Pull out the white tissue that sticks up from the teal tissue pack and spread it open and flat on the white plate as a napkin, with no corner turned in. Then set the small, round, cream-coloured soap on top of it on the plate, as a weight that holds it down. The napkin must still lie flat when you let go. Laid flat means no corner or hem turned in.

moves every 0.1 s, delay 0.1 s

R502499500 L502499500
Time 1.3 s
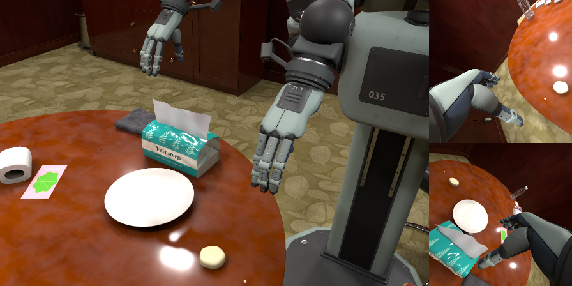C533 R472582455500600499445499417081t513490603i518589604m503590605r489590602e532505453 L520582359500600500554500584081t513510603i518411604m503411605r489410602e601522384

Rm500499500
Ri498500500m500484499r500491501
R501499501i496500500m500463488r500464495
Ri496500500m501453468r502447473
Ri497500500m502465463r502457456
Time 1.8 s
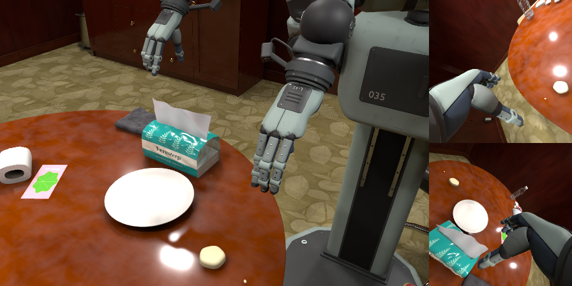C533 R472581455500600499445499417068t513490603i514589604m504552592r489553596e532505453 L521582359501600500554500584081t513510603i518411604m503411605r489410602e601522384

Rr502481464
Rm501496489r501496482
Rm500499495r500499494
Rm500500496r500500495
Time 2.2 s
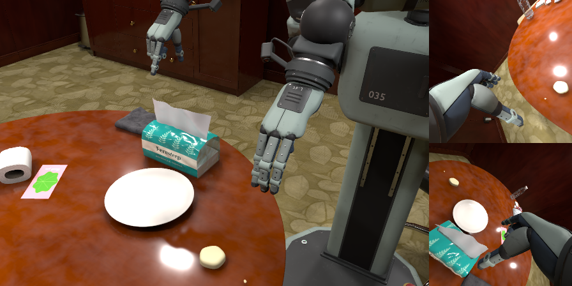C533 R472581455500600499445499417060t513489603i513589604m505536566r492533559e532505453 L521582359500600500554500584081t513510603i518411604m503411605r489410602e601522384

R503502497502499500500t500503501i500497501 L508500498
R505505494504497501500t500507501i500493501 L518500494
R507509489507494501500t500510501i500491501 L529500489
R509513485509492501500t500511500i500490500 L539500484
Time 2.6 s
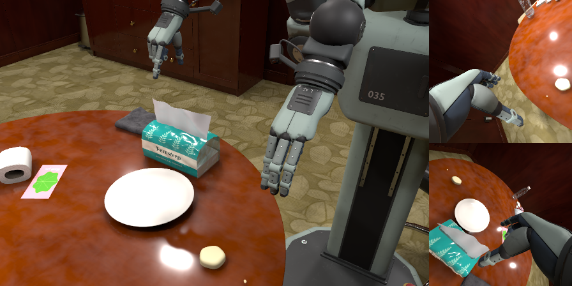C533 R473584453499600505449504414050t513496605i513582605m505536563r491533556e533507448 L527582356500600500554500584081t513510603i518411604m503411605r489410602e607520380

R510515483511491501500t500511500i500490500 L544500482
R510517484512491501500t500511500i500490500 L545500482
R510521487511491501500t500511500i500489500 L545500483
R508525490509493501500t500510500i500494500 L546500483
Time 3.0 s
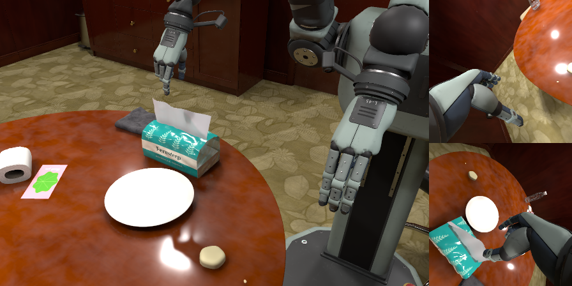C533 R477592447496598522461518410030t513510605i513569605m505536563r491533556e535511435 L546583348500600500554500584081t513510603i518411604m503411605r489410602e625516370

R505524496506495501500t500503500i500495500 L544500483e541501482
R502518501t500501500i500496500 L539500484e537504484
R501511503t500502500 L531500488
Ri500497500m500500499r500500499 L523499492
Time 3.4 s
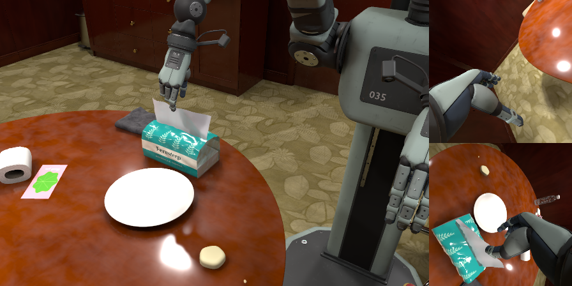C533 R478601446494596527465523409023t513514605i513563605m505536563r491533556e533515431 L563583341500600500554500584081t513510603i518411604m503411605r489410602e641516364

Rt500506499i500495499m500500497r500500498 L514499496500500500500
Rt499500500i499500500m500501500r500501500
Rt499500500m500500501r500500501
Rt500499500
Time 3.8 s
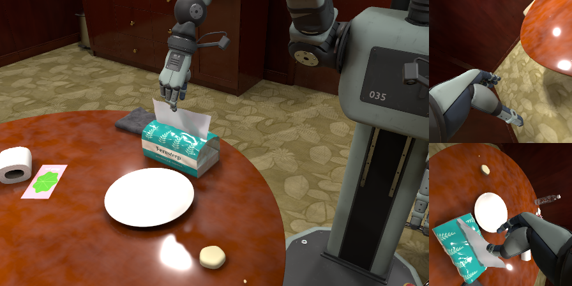C533 R478601446494596527464523409020t512517604i512562605m505537562r491534555e533515431 L566583340500600500554500584081t513510603i518411604m503411605r489410602e645517364

hold
hold
L502499500
R502499501 L502499501
L502499501
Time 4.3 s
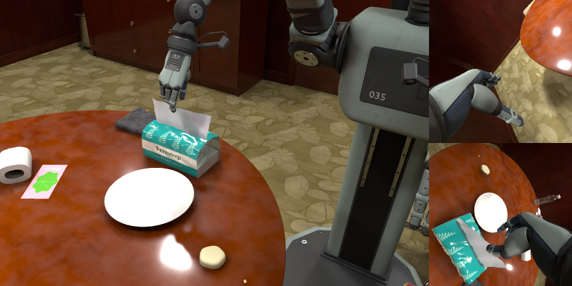C533 R478601446494596527464523409020t513517604i512563605m505536562r491534556e533515431 L566583340500600500554500584081t513510603i518411604m503411605r489410602e645517364

hold
hold
hold
R501505503t500503500i500496500
R501510505t500505500i500495500
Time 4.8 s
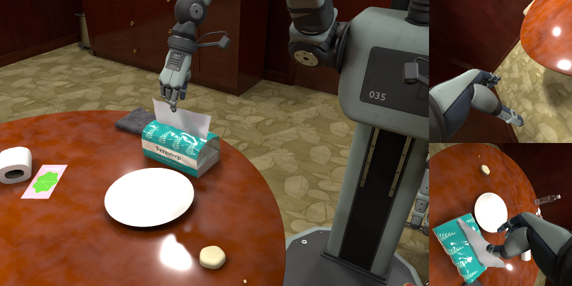C533 R478601446494596527464523409020t513517604i512562605m505536562r491534556e532515431 L566583340500600500554500584081t513510603i518411604m503411605r489410602e645517364

R501513506500500499500i500495500
R501514506t500504500i500495500
R501512506t500503500i500495500
R501509505t500503500i500495500
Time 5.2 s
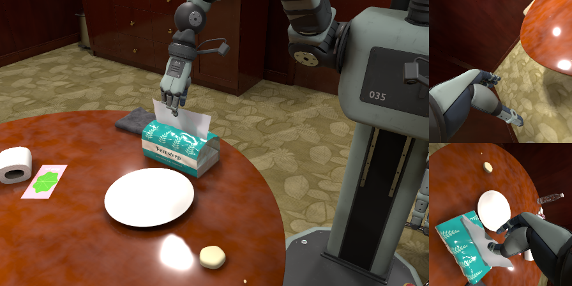C533 R478607448495596527465523409012t513522604i512557605m505536562r491534556e528517432 L566583340500600500554500584081t513510603i518411604m503411605r489410602e645517364

R501505503t500503500i501495500
Rt500503500i501495500
Rt500503500i501495500
Rt500504500i500495500
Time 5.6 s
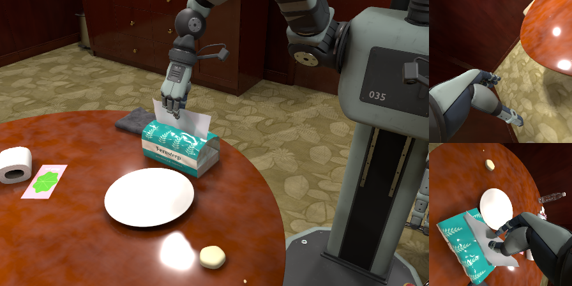C533 R478609449495596527465523409006t513525604i513551606m505536562r491534556e526518432 L566583340500600500554500584081t513510603i518411604m503411605r489410602e645517364

Rt500504500i500495500
Rt500504500i501494500
Rt500504500i501495499
Rt500504500
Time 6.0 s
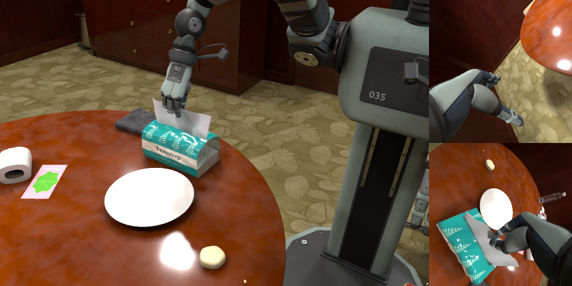C533 R478609449495596527465523409000t513530604i514545606m505536562r491534556e526518432 L566583340500600500554500584081t513510603i518411604m503411605r489410602e645517364

Rt500504500
Rt499505500i500497499
hold
R501498500t500506500
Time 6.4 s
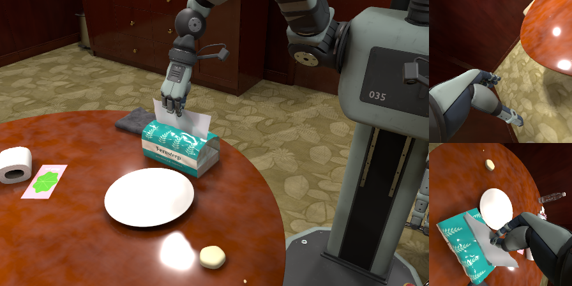C533 R478609449495596527465523409000t512533605i514544605m505536562r491534556e526518432 L566583340500600500554500584081t513510603i518411604m503411605r489410602e645517364

R502490498t500507499e507500495
R502481495t501508499e514496495
R503475493t501506498i501498499
R503473493t501508497i501494498m500500498r500500498
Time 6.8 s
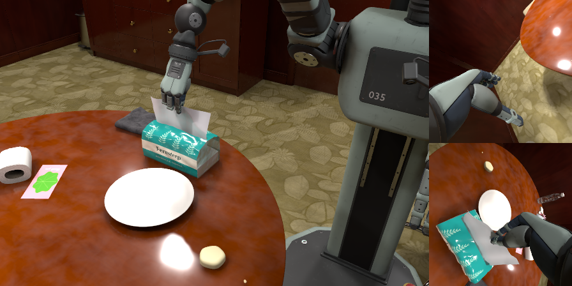C533 R478603448495596527465523409000t512535606i514545606m505536562r491534556e532516431 L566583340500600500554500584081t513510603i518411604m503411605r489410602e645517364

R502473493t501509498i501492498m500500497
R501473491r500500497
R500474489m500500497
R499474487t501510497i501492497r500501498
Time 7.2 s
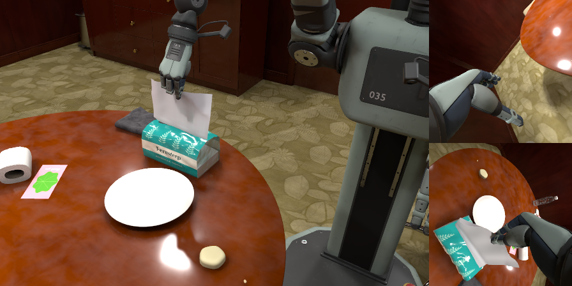C533 R479592444495596527465523409000t512535606i514545606m505537560r491534553e539512432 L567583340500600500554500584081t513510603i518411604m503411605r489410602e645517364

R499479488
R500485490m500500499r500501499
R500492494
R500497499
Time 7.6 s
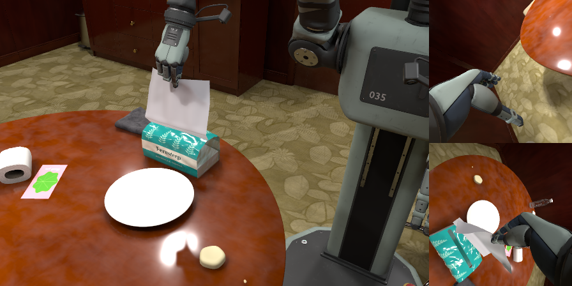C533 R478584439495596527465523409000t512535606i514546606m505537558r491535551e543511432 L567583340500600500554500584081t513510603i518411604m503411605r489410602e645517364

hold
hold
hold
hold
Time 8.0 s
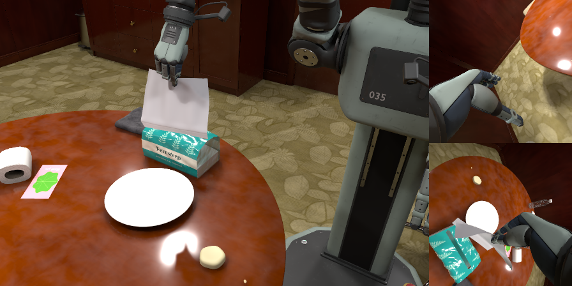C533 R478584439495596527465523409000t512535606i514546606m505537558r491535551e543511432 L566583340500600500554500584081t513510603i518411604m503411605r489410602e645517364

hold
hold
hold
hold
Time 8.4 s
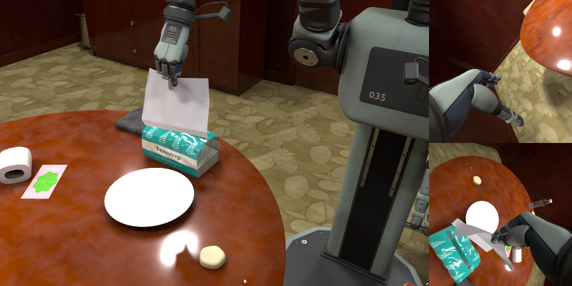C533 R478584439495596527465523409000t512535606i514546606m505537558r491535551e543511432 L566583340500600500554500584081t513510603i518411604m503411605r489410602e645517364

hold
hold
Re502497504
Re506490514
Re508486522
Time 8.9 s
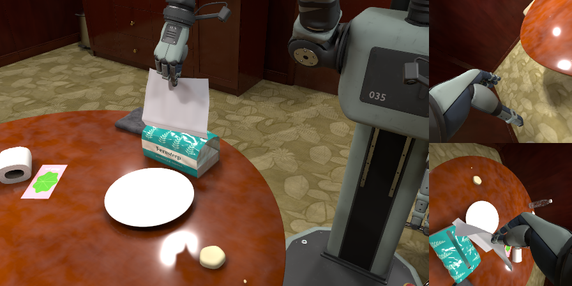C533 R478584439495596527465523409000t512535606i514546606m505537558r491535551e544509435 L566583340500600500554500584081t513510603i518411604m503411605r489410602e645517364

Re508486524
Re506488525
R498500498499502501500
R494501496498505503500
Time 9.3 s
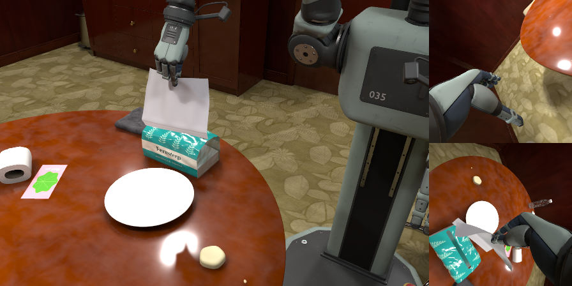C533 R478584439495596526464523409000t512535606i514546606m505537558r491535551e546504445 L567583340500600500554500584081t513510603i518411604m503411605r489410602e645517364

R490502494497509505500e498505489
R487502492495513506500e498505487
R485503490493515507500e498505489
R484503490493515507500
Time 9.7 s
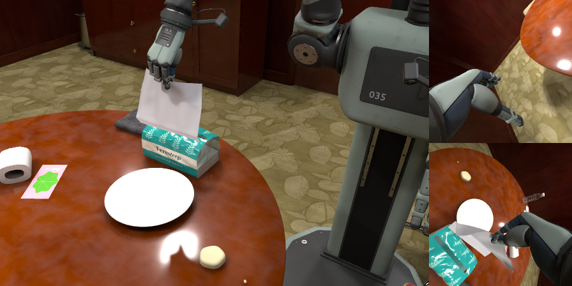C533 R472585435492597522449515415000t512535606i514546606m505537558r491535551e546506440 L566583340500600500554500584081t513510603i518411604m503411605r489410602e645516364

R483503491493515507500
R483503490493515508500
R484504490493515508500
R484503490493516508500e500506489
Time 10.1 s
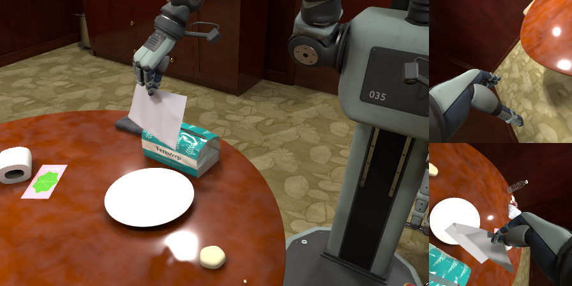C533 R464587430485598514430500428000t512536606i514545606m505537558r491535551e546508435 L566583340500600500554500584081t513510603i518411604m503411605r489410602e645516364

R484503490493516507500e500508487
R484503490494515507500e500511482
R483504490494515508500
R483504490493516508500
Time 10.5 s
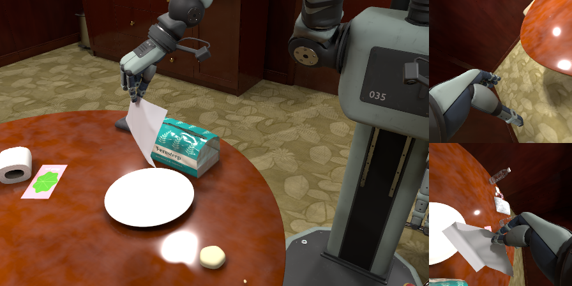C533 R457588426478597508416485447000t512536606i514545606m505537558r491535551e546512429 L567583340500600500554500584081t513510603i518411604m503411605r489410602e645516364

R483504490493516507500e499511487
R483503490493515507500e497508491
R483504490493515508500e496509490
R483505490494516508500e494511489
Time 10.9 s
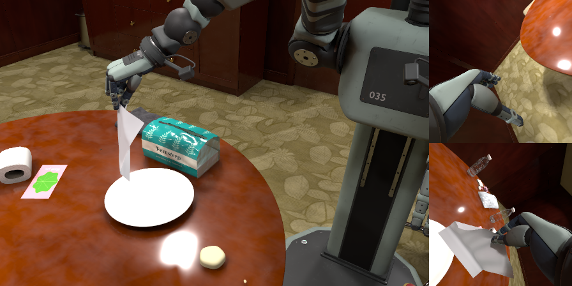C533 R448590421469595504409472470000t512536606i514545606m505537558r491535551e545516424 L567583340500600500554500584081t513510603i518411604m503411605r489410602e645516364

R482508490493516507500e489512490
R480511490493516507500e482513491
R478517491494514507500e477518489
R477523494495511506500
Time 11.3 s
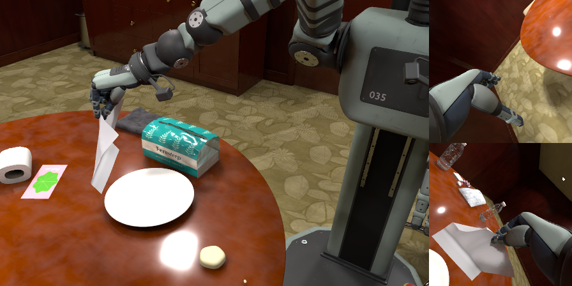C533 R438596415459591503409459498000t512536606i514545606m505537558r491535551e538522420 L567583340500600500554500584081t513510603i518411604m503411605r489410602e645516364

R481524497497508504500
R487520499
R493512501499501501500
R498504502
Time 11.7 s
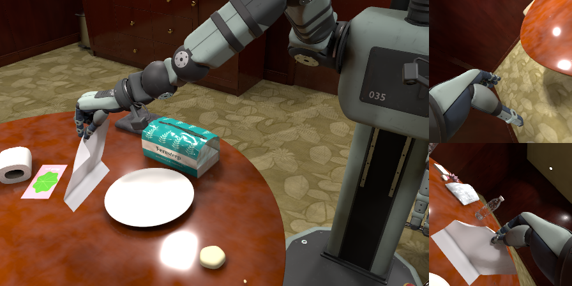C533 R432604414457590504410457506000t512536606i514545606m505537558r491535551e531530416 L566583340500600500554500584081t513510603i518411604m503411605r489410602e645516364

hold
hold
hold
hold
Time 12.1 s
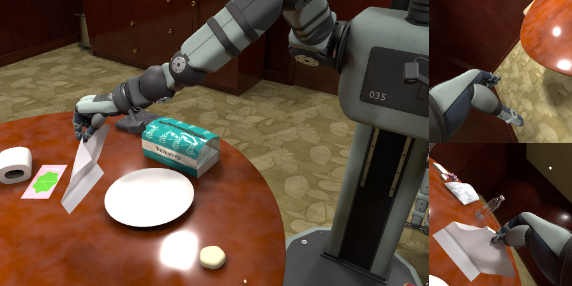C533 R431604414456590503410456506000t512536606i514545606m505537558r491535551e530531416 L567583340500600500554500584081t513510603i518411604m503411605r489410602e645516364

hold
hold
hold
hold
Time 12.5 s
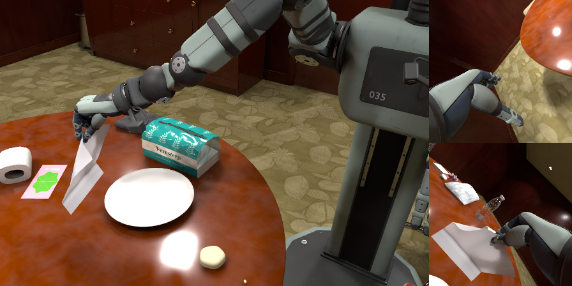C533 R431605414456590503410456506000t512536606i514545606m505537558r491535551e530530416 L567583340500600500554500584081t513510603i518411604m503411605r489410602e645516364

hold
hold
hold
R502509501503497500500
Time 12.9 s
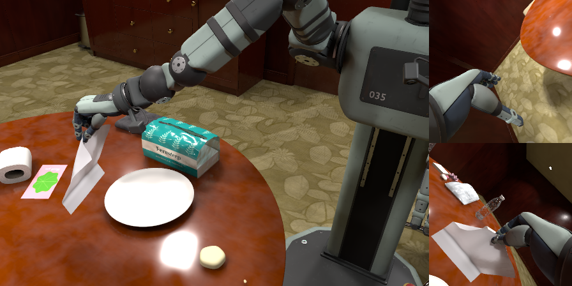C533 R431604414456590503410456506000t512536606i514545606m505537558r491535551e530530416 L567583340500600500554500584081t513510603i518411604m503411605r489410602e645516364

R504518500505494499500
R511517499504495496500
R519512499502497492500
R525506499501498490500
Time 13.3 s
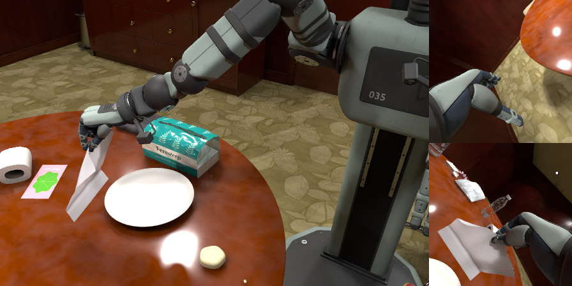C533 R436612414462592505408462498000t512536606i514545606m505537558r491535551e531532415 L566583340500600500554500584081t513510603i518411604m503411605r489410602e645516364

R528503499500499489500
R528503498499500490500
R527506498499500491500
R527508499499500493500
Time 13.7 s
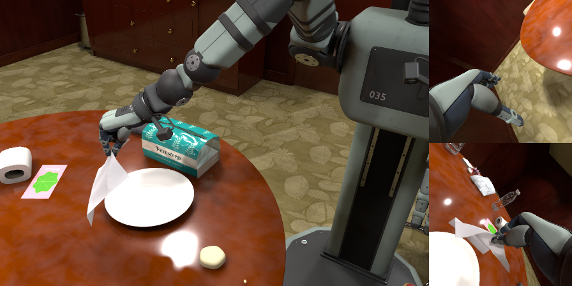C533 R448614413476597505403476497000t512536606i514545606m505537558r491535551e535526418 L567583340500600500554500584081t513510603i518411604m503411605r489410602e645516364

R527509498499500494500e505492505
R526510498500500496500e504494504
R526512499500500497500e503497502
R525514499500500499500e500499501
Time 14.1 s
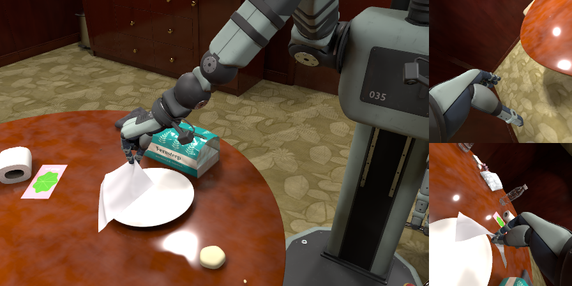C533 R460619412482598504402482497000t512536606i514545606m505537558r491535551e538523419 L567583340500600500554500584081t513510603i518411604m503411605r489410602e645516364

R524515499500500502500e497502499
R522516499500500505500e499508493
R520517499501500508500e503516485
R519517499501500511500e507525477
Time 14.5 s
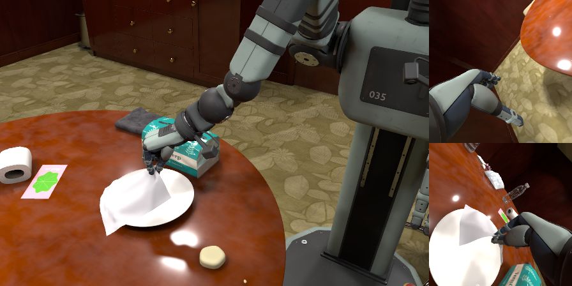C533 R469626411475597505403476497000t512536606i514545606m505537558r491535551e538526416 L567583340500600500554500584081t513510603i518411604m503411605r489410602e645517364

R518516500501500514500e511534472
R516516500502500517500e513543469
R514516500502500518500e512550471
R511514499501500517500e509549477
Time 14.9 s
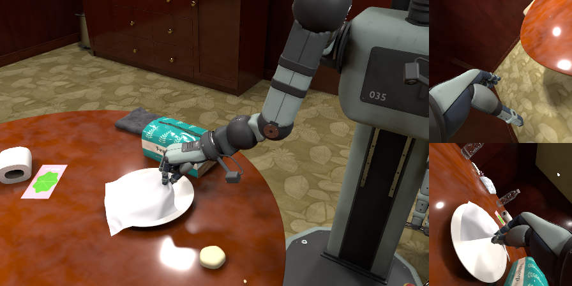C533 R475633411454588507411454496000t512536606i514545606m505537558r491535551e543543404 L567583340500600500554500584081t513510603i518411604m503411605r489410602e645516364

R508512500500500515500e506544483
R505508501500500511500e501533490
R503505501500500507500e499521495
Re497510499
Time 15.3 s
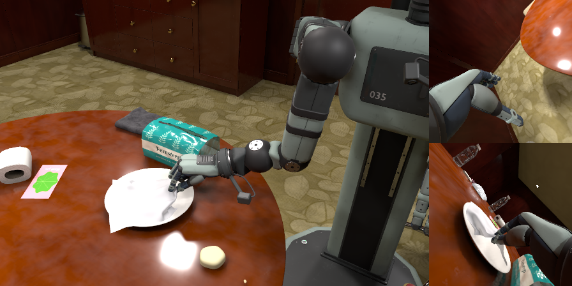C533 R477637411440579507420440496000t512536606i514545606m505537558r491535551e545557399 L567583340500600500554500584081t513510603i518411604m503411605r489410602e645516364

R501500501
R500499501500500501500
R500499501
hold
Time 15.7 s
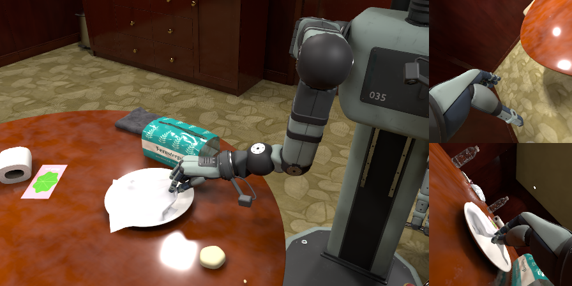C533 R477637411438578507421439496000t512536606i514545606m505537558r491535551e545558399 L567583340500600500554500584081t513510603i518411604m503411605r489410602e645517364

hold
hold
R500500501
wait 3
R499500506500498500500
R498500511500496500500e490504501
R498499513500496500500
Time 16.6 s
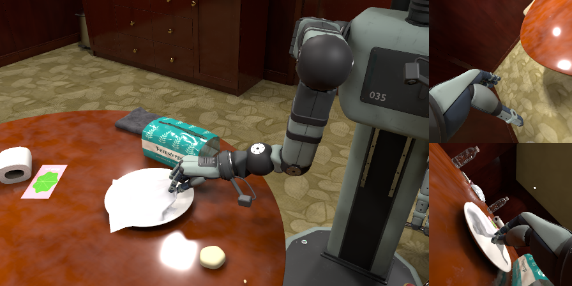C533 R477637412438578506421439494000t512536606i514545606m505537558r491535551e543560399 L567583340500600500554500584081t513510603i518411604m503411605r489410602e645517364

R498499513500496500500
R499500512500496500500
R499500510500497500500
hold
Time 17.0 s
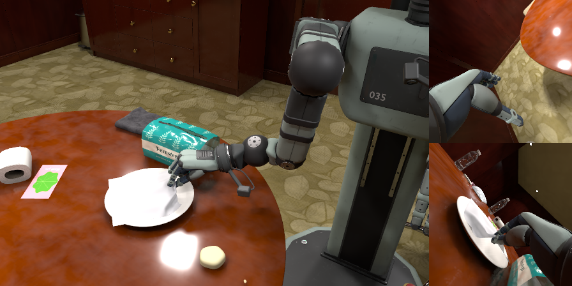C533 R476637417438579503422439489000t512536606i514545606m505537558r491535551e541562399 L567583340500600500554500584081t513510603i518411604m503411605r489410602e645517364

hold
R501499501
hold
hold
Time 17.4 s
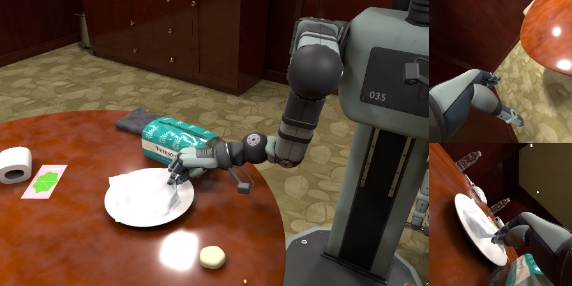C533 R476637418438579502422439489000t512536606i514545606m505537558r491535551e541563399 L567583340500600500554500584081t513510603i518411604m503411605r489410602e645517364

hold
Rt501504499i500496499m500500501r500500501
Rt501494500i500505500m500500503r500499503
Rt501487499i499511499m500500505r500499504
Rt501487498i499512499
Rt500490499m500500502
Rt500496499i499503500
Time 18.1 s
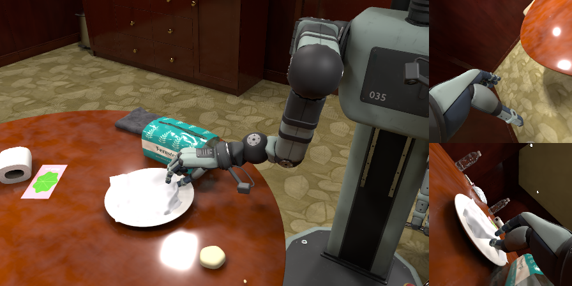C533 R476637418438579502422439489009t512524604i513555605m505537562r491534555e541563399 L567583340500600500554500584081t513510603i518411604m503411605r489410602e645517364

Rt500499500
R501499501
R507493501
R513486500499500499500
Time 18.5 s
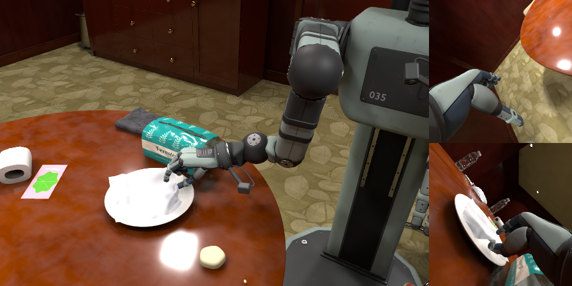C533 R477636418438579502422439489012t512522604i512556605m505537562r491534555e542562399 L566583340500600500554500584081t513510603i518411604m503411605r489410602e645517364

R514483499499502495500
R512482500498504491500
R509483501497505489500e485449521
R506484501497505487500e479446529
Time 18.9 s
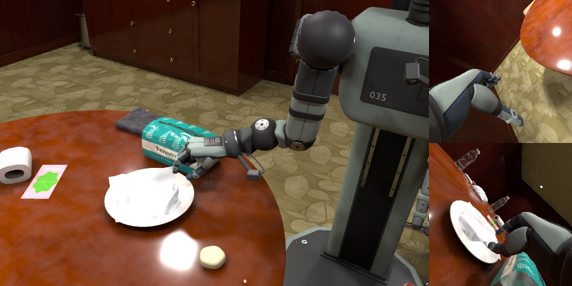C533 R483628417450586503414450496012t512522604i512556605m505537562r491534555e542544404 L567583340500600500554500584081t513510603i518411604m503411605r489410602e645517364

R504485500497506485500e478447537
R504486500497506486500
R504488500497505487500
R503490500498504489500
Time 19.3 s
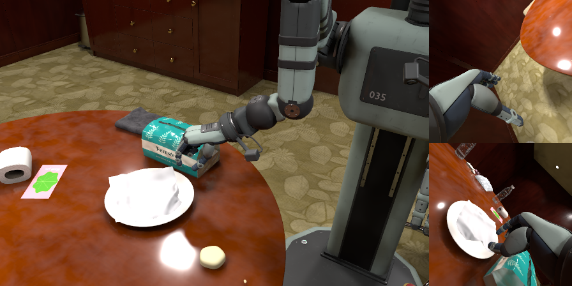C533 R485623417466594502406466504012t512522604i512556605m505537562r491534555e534524420 L567583340500600500554500584081t513510603i518411604m503411605r489410602e645517364

R502492500498502493500
R502495500499501495500
R501497500
hold
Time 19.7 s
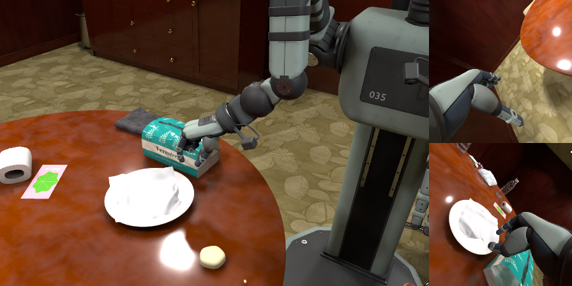C533 R486621417474597502404474506012t512522604i512556605m505537562r491534555e531519427 L567583340500600500554500584081t513510603i518411604m503411605r489410602e645517364

R500499501499501500500
hold
hold
R498501500500503499500t500498500i500502500
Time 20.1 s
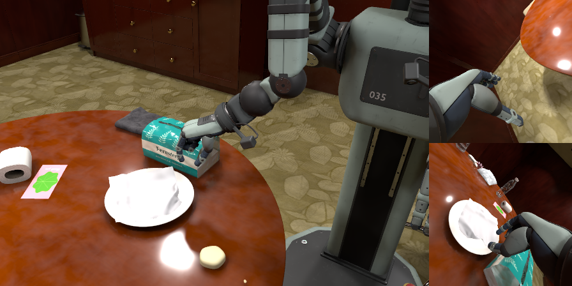C533 R485621417475597501404475507012t512522604i512556605m505537562r491534555e531519427 L567583340500600500554500584081t513510603i518411604m503411605r489410602e645517364

R495502499499508497500t500494500i500506500
R492504497498512495500t500491500i500509500
R490505496497514494500t500489500i500511500
R489505496497515493500t500490500i500510500
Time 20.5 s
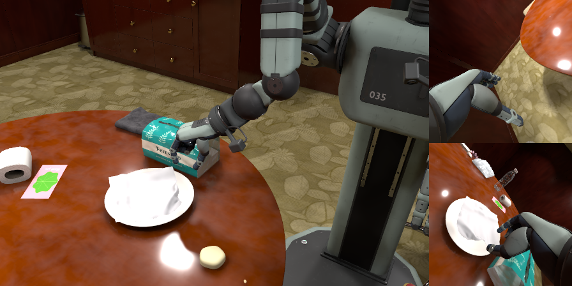C533 R482623415481598502405481523024t512514604i512565605m505537562r491534555e527520429 L567583340500600500554500584081t513510603i518411604m503411605r489410602e645517364

R489505496497516493500
R489505496497517493500
R489505496497517493500
R489506496497516493500
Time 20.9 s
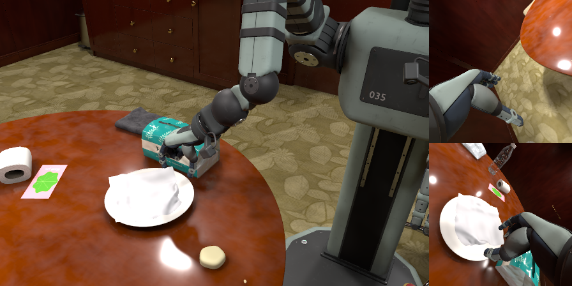C533 R477625413493600501412493547034t512508604i512572605m505537562r491534555e521523430 L567583340500600500554500584081t513510603i518411604m503411605r489410602e645517364

R489508496497516493500
R490511497497515494500
R491515498497513494500
R495517499498508496500
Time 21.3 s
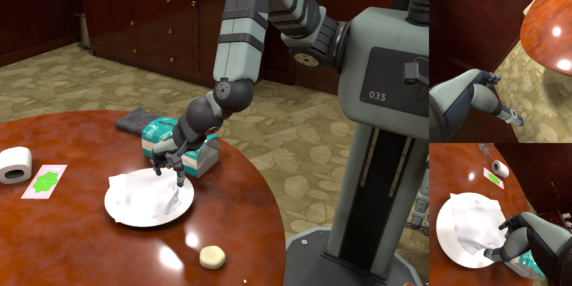C533 R473631411503600497425504566034t512507604i512572605m505537562r491534555e515529430 L567583340500600500554500584081t513510603i518411604m503411605r489410602e645516364

R498517499499504499500
R500510500
hold
R501499501500500500500
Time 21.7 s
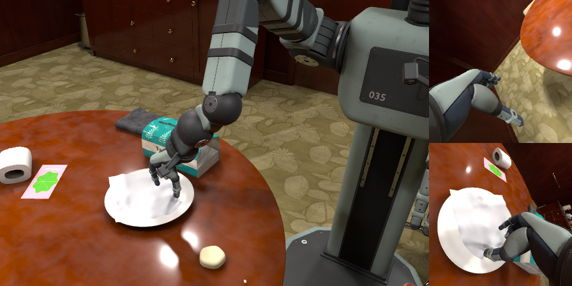C533 R472635411504600496427505568034t512507604i512572605m505537562r491534555e513532428 L566583340500600500554500584081t513510603i518411604m503411605r489410602e645516364

hold
R501500501
R501505500
R500510500
R500511500
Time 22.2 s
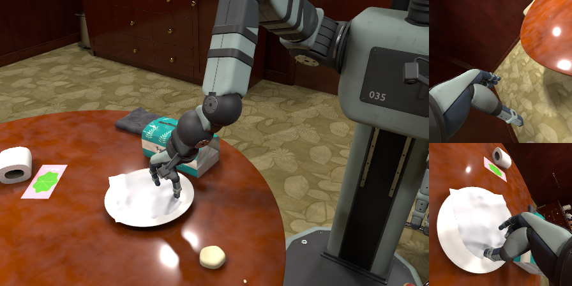C533 R472637411504600496427506568034t512507604i512572605m505537562r491534555e512534427 L567583340500600500554500584081t513510603i518411604m503411605r489410602e645516364

R500509500
R501507500499500500500
R501506500
hold
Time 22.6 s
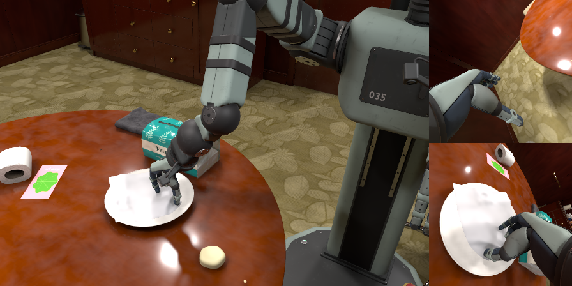C533 R472641411504600496427506568034t512507604i512572605m505537562r491534555e511537426 L566583340500600500554500584081t513510603i518411604m503411605r489410602e645516364

hold
R501500501
hold
Rt500499500i500501500
R502500500500500499500t500495500i500505500
R503500499499500498500t500492500i500510500
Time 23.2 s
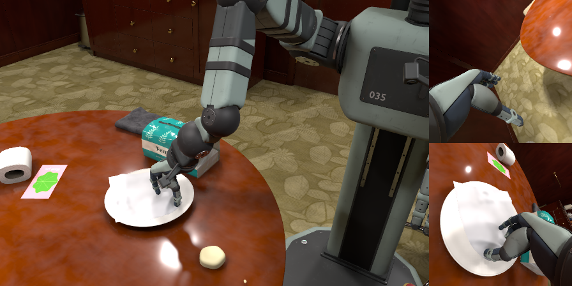C533 R472642411504600496427506568035t512507604i512572605m505537562r491534555e511537426 L567583340500600500554500584081t513510603i518411604m503411605r489410602e645516364

R503500499t500491500i500512500
R503500499499500498500i501510499
Rt501494500i501503500
R502499499t500495499i500498500
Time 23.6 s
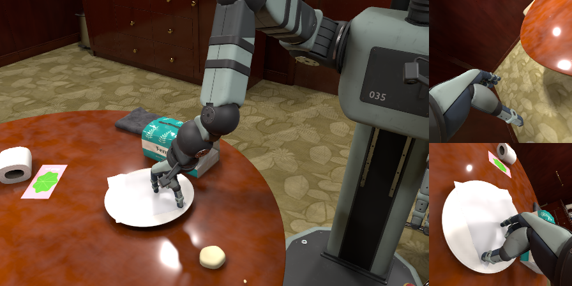C533 R473641410507600494428509568048t512500605i513584605m505537562r491534555e511536427 L566583340500600500554500584081t513510603i518411604m503411605r489410602e645516364

R502492499t501494499i500497500
R501484500t500498500
R501478501t500508501i500494501m500500499r500500499
R501476501t500502500i500499500m500500499r500500501
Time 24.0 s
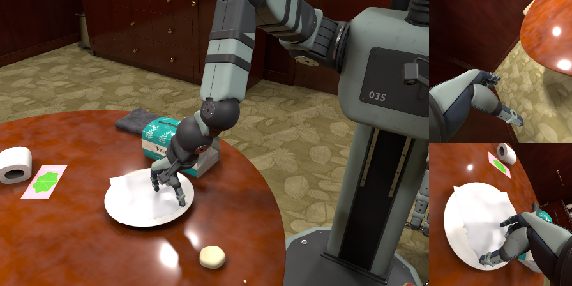C533 R473637410507600495427509568051t513496604i513581605m505537562r491534555e512532429 L566583340500600500554500584081t513510603i518411604m503411605r489410602e645516364

R500479501i500501500m500500501
R500485501m500500501r500500501
R500492500
R501497500
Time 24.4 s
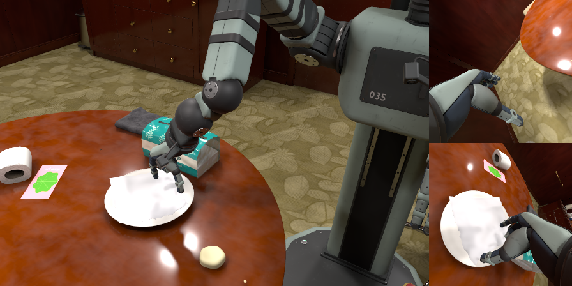C533 R473629410507600494427509568048t513498604i513581605m505537563r491534556e514528431 L567583340500600500554500584081t513510603i518411604m503411605r489410602e645516364

hold
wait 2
Ri501501500m500500503
Rt500497500i503503500m499503518
Rt500494500i505504500m499522536
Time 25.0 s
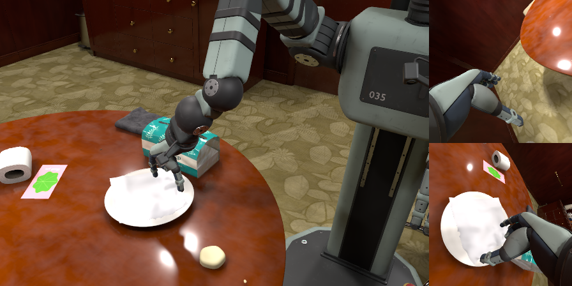C533 R473629410507600495427509568050t513497604i514583605m505536569r491534556e514528431 L566583340500600500554500584081t513510603i518411604m503411605r489410602e645516364

Ri505506499m500544537
Rt500496499i504505499m501544523
Rt500497499
Rm501514500
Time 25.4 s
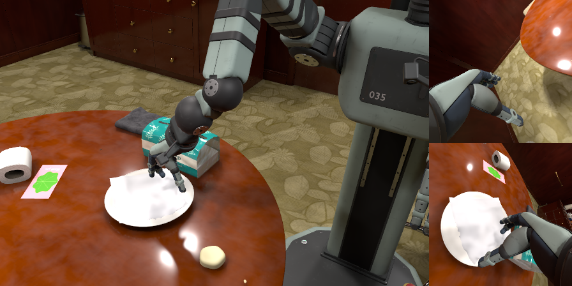C533 R473629410507600495427509568080t513491604i519589604m505579606r491534556e514528431 L566583340500600500554500584081t513510603i518411604m503411605r489410602e645516364

Rm500508499
hold
hold
R507498490500497501500t500507501i500498501m500498500
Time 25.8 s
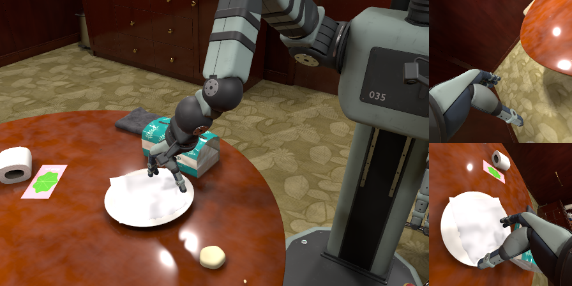C533 R473629410507600495427509568081t513489603i520589604m505589605r491534556e514528431 L566583340500600500554500584081t513510603i518411604m503411605r489410602e645516364

R514496478500494502500t500510501i500495501m500495500
R521495467501492502500m500495500
R526494461501491502500i500495500m500495500
R528494457501489502500i500495500m500495500
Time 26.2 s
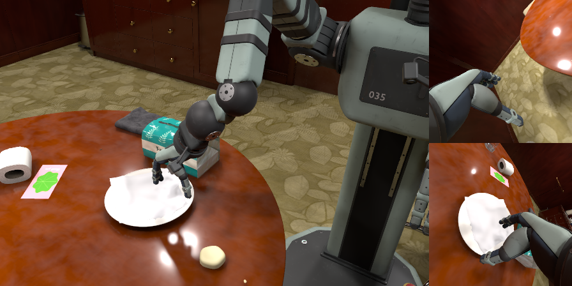C533 R480628399505600496421506561073t513499604i520584605m505584605r491534556e522529423 L566583340500600500554500584081t513510603i518411604m503411605r489410602e645516364

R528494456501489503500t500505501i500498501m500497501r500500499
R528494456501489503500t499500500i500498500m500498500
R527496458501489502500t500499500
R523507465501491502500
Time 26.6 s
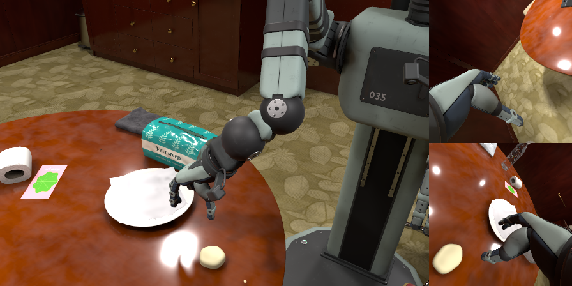C533 R493625377501600499411501546067t513500604i519580606m505580605r491534555e535532413 L567583340500600500554500584081t513510603i518411604m503411605r489410602e645516364

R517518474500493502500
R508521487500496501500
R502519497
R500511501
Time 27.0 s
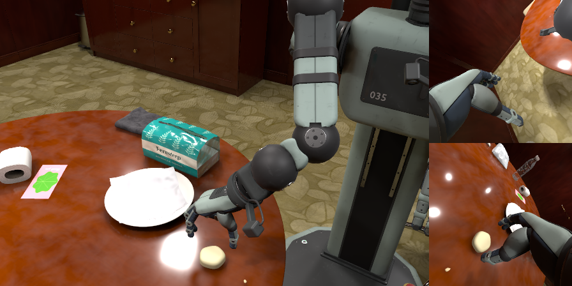C533 R498633370499600500408499540068t513499604i519580605m505580605r491534555e539540407 L567583340500600500554500584081t513510603i518411604m503411605r489410602e645516364

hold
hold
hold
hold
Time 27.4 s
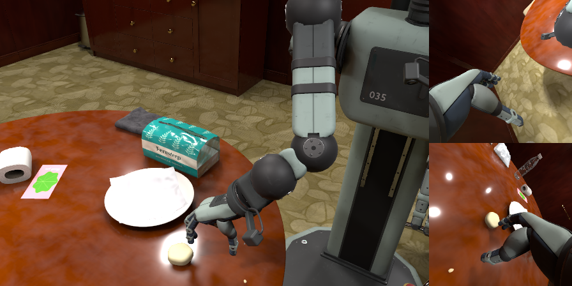C533 R498634370499600500408500540068t513499604i519580605m505580605r491534555e539541406 L567583340500600500554500584081t513510603i518411604m503411605r489410602e645516364

hold
R489497502
R478496504
R471498505
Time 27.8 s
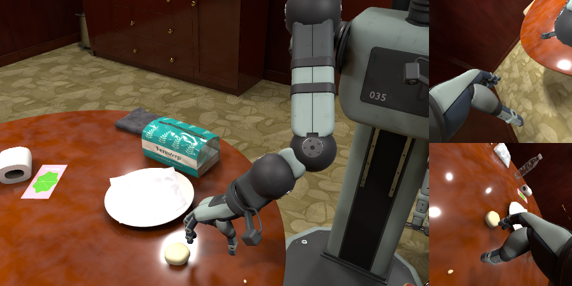C533 R495634370499600500408500540068t513499604i519580605m505580605r491534555e537541407 L567583340500600500554500584081t513510603i518411604m503411605r489410602e645516364

R469500505
R474502504
R482502504500500499500
R491501503
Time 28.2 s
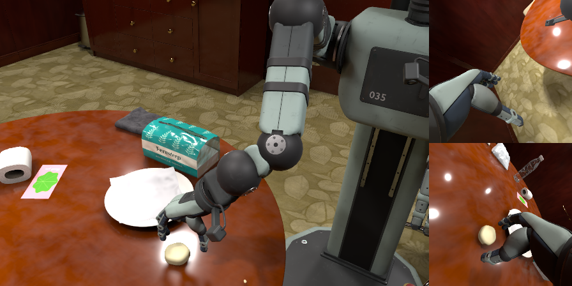C533 R483634371500600500408500540068t513499604i519580605m505580605r491534555e532543408 L566583340500600500554500584081t513510603i518411604m503411605r489410602e645516364

hold
R500499501
hold
hold
hold
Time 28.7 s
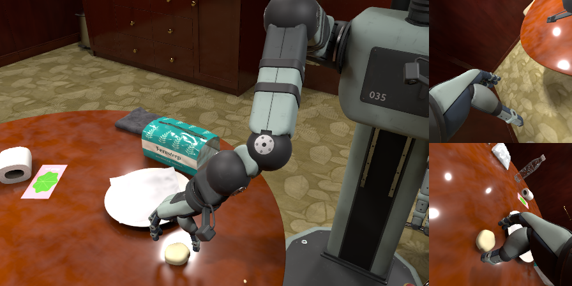C533 R481634372500600500408500540068t513499604i519580605m505580605r491534555e531543408 L567583340500600500554500584081t513510603i518411604m503411605r489410602e645516364

R501508501t500504500i500496500m500496500
R501516501t500506500i500495500m500495500
R500518500500500501500i500495500m500495500
R500515500t500506500i500495500m500495500
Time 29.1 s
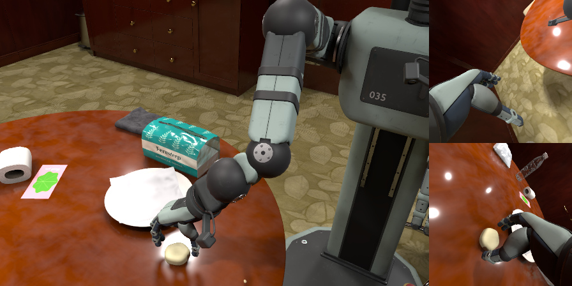C533 R481640371500600500408500540058t513504604i519575605m505575605r491534555e530547407 L567583340500600500554500584081t513510603i518411604m503411605r489410602e645516364

R500509501t500505500i500495500m500495500
Rt500505500i500495500m500495500
Rt500505500i500495500m500495500
Rt500505500i500495500m500495500
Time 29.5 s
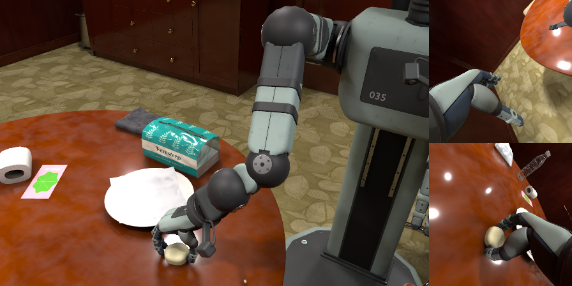C533 R481642371500600500408500540047t513510604i519569605m505569605r491534555e530549406 L567583340500600500554500584081t513510603i518411604m503411605r489410602e645516364

Rt500504500i500495500m500495500
Rt499500500i501500500m501500500
Rt500505500i500499500m500499500
R501499501t501510499i500497500m500497499r500500498
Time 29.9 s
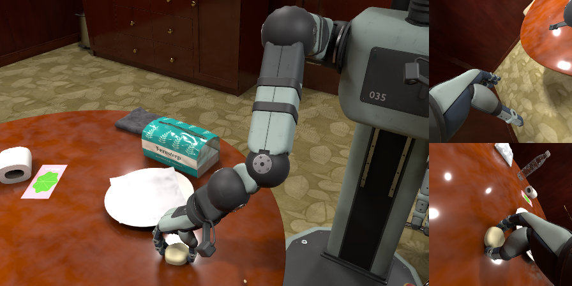C533 R481642371500600500408500540045t513510605i520567605m505568605r491534555e530549406 L567583340500600500554500584081t513510603i518411604m503411605r489410602e645516364

Rt501512499i499495500m500495499
Rr500500497
R500497501t501512499i499493499m500493499
R500488501r500500498
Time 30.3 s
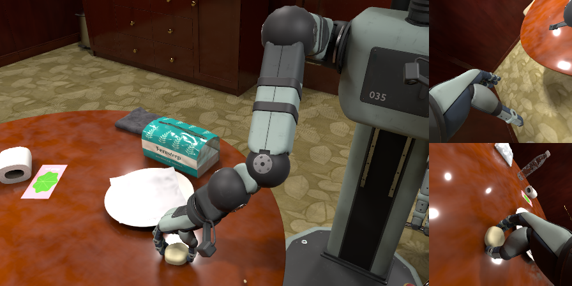C533 R481641371500600500408500540042t513512605i520567605m505567605r491534552e530549406 L567583340500600500554500584081t513510603i518411604m503411605r489410602e645516364

R500477502r500500498
R499467505t501512498r500500498
R496464512
R490472524r500501498
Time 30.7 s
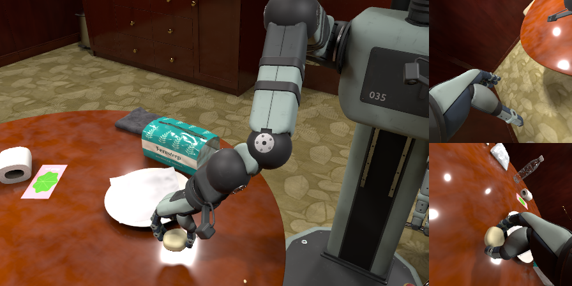C533 R480628375499600500408500540042t513512605i520566605m505567605r491534550e531539410 L567583340500600500554500584081t513510603i518411604m503411605r489410602e645516364

R484483536
R480492543
R479498546r500501498
R479501546
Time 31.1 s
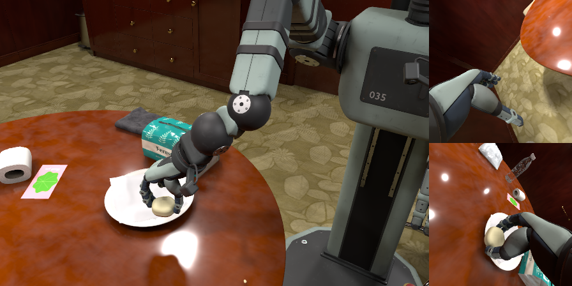C533 R472625391500600500408500540042t513512604i520566605m505567605r491535548e523530421 L567583340500600500554500584081t513510603i518411604m503411605r489410602e645516364

R480502545500499500500
R482503542
R485506536
R490514524
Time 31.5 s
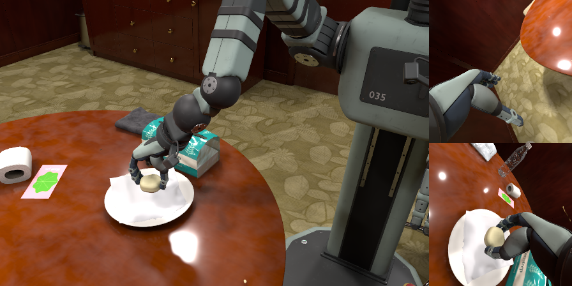C533 R464627409500600500408500539042t513512604i520566605m505567605r491536547e516526431 L567583340500600500554500584081t513510603i518411604m503411605r489410602e645516364

R495522512
R498523505
R500520501
R502515501
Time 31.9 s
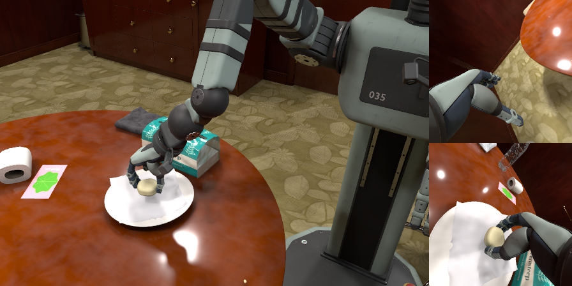C533 R462637412500600500408500539042t513512604i520566605m505567605r491536547e511532430 L566583340500600500554500584081t513510603i518411604m503411605r489410602e645517364

R502510501
R501505501
hold
hold
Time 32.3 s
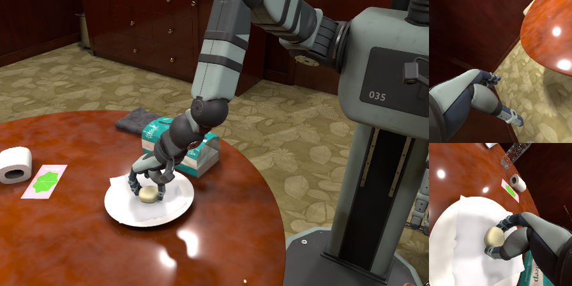C533 R462640412500600500408500539042t513512604i520566605m505567605r491536547e511535428 L566583340500600500554500584081t513510603i518411604m503411605r489410602e645516364

hold
hold
hold
R501498500
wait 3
Rt500506500i500497500m500497500
Rt499500500i500499500m500499500
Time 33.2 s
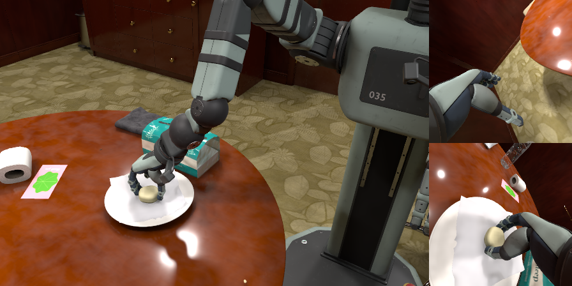C533 R462640412500600500408500539042t513512604i520566605m505567605r491536547e511534428 L566583340500600500554500584081t513510603i518411604m503411605r489410602e645516364

Rt500499500i500501500m500501500
hold
Rt501500500i500502500m500501500
Rt500499500m500501500
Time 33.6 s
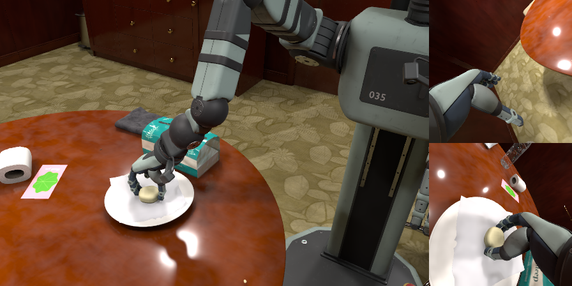C533 R462640412500600500408500539045t513510605i520568605m505568606r491536547e511534428 L566583340500600500554500584081t513510603i518411604m503411605r489410602e645516364

Rt500495500i500505500m500505500
Rt500493500i500507500m500507500r500499504
Rt500495500r500498505
Rr500498506
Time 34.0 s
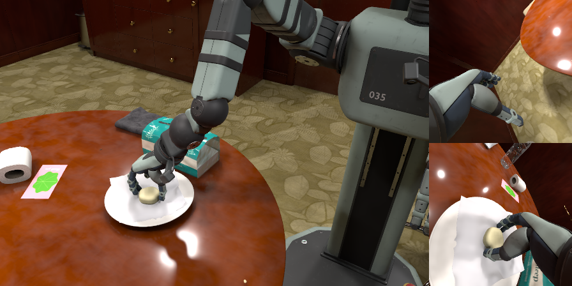C533 R462640412500600500408500539056t513505605i520574605m505574606r491535549e511534428 L566583340500600500554500584081t513510603i518411604m503411605r489410602e645516364

Rr500499505
hold
R501494500
R501484500
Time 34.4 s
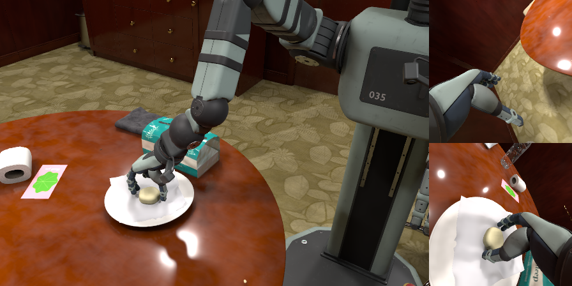C533 R462640412500600500408500539059t513503605i520575605m505575606r491533555e511534429 L566583340500600500554500584081t513510603i518411604m503411605r489410602e645516364

R502475500
R503470500
R506469499r500500501
R510469496
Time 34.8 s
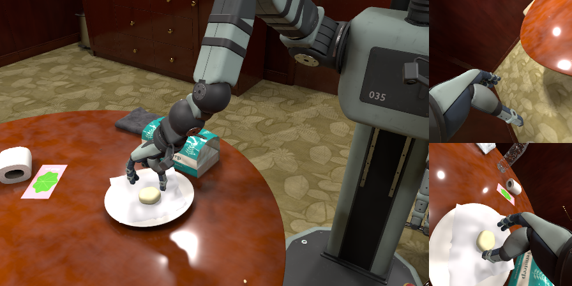C533 R463629412500600500408500539059t513503605i520575605m505575606r491533555e515526433 L567583340500600500554500584081t513510603i518411604m503411605r489410602e645516364

R516467493
R522465491
R525466490
R524470490
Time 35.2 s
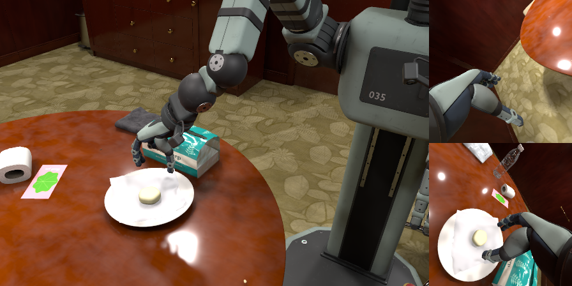C533 R470614408500600500408500539059t513503605i520575605m505575606r491533556e525516436 L566583340500600500554500584081t513510603i518411604m503411605r489410602e645516364

R520476492
R515482494
R509489497
hold
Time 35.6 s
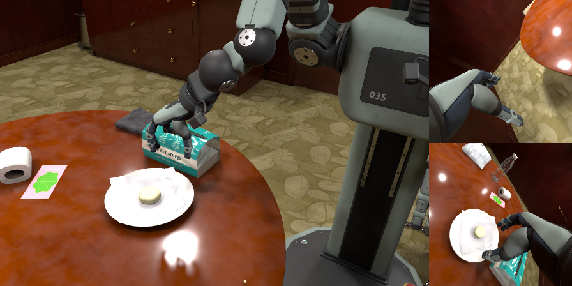C533 R478605405500600500408500539059t513503605i520575605m505575606r491533556e531512438 L567583340500600500554500584081t513510603i518411604m503411605r489410602e645516364

hold
hold
hold
hold
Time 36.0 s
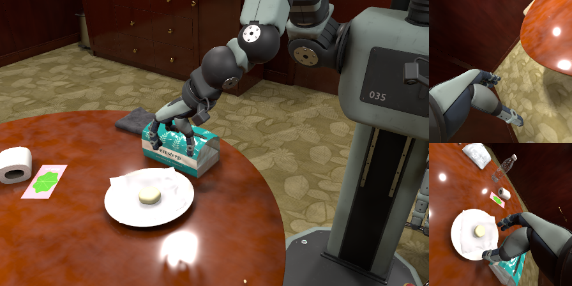C533 R478605405500600500408500539059t513503605i520575605m505575606r491533556e531512438 L566583340500600500554500584081t513510603i518411604m503411605r489410602e645517364

R500500501
hold
hold
hold
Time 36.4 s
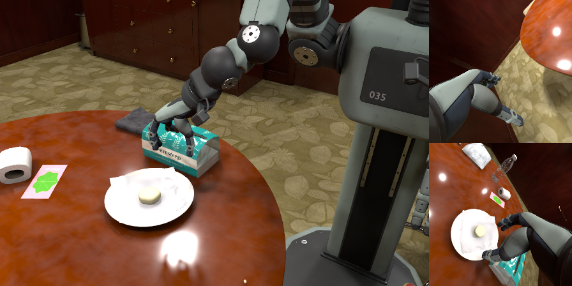C533 R478605405500600500408500539059t513503605i520575605m505575606r491533556e531512438 L567583340500600500554500584081t513510603i518411604m503411605r489410602e645516364

done
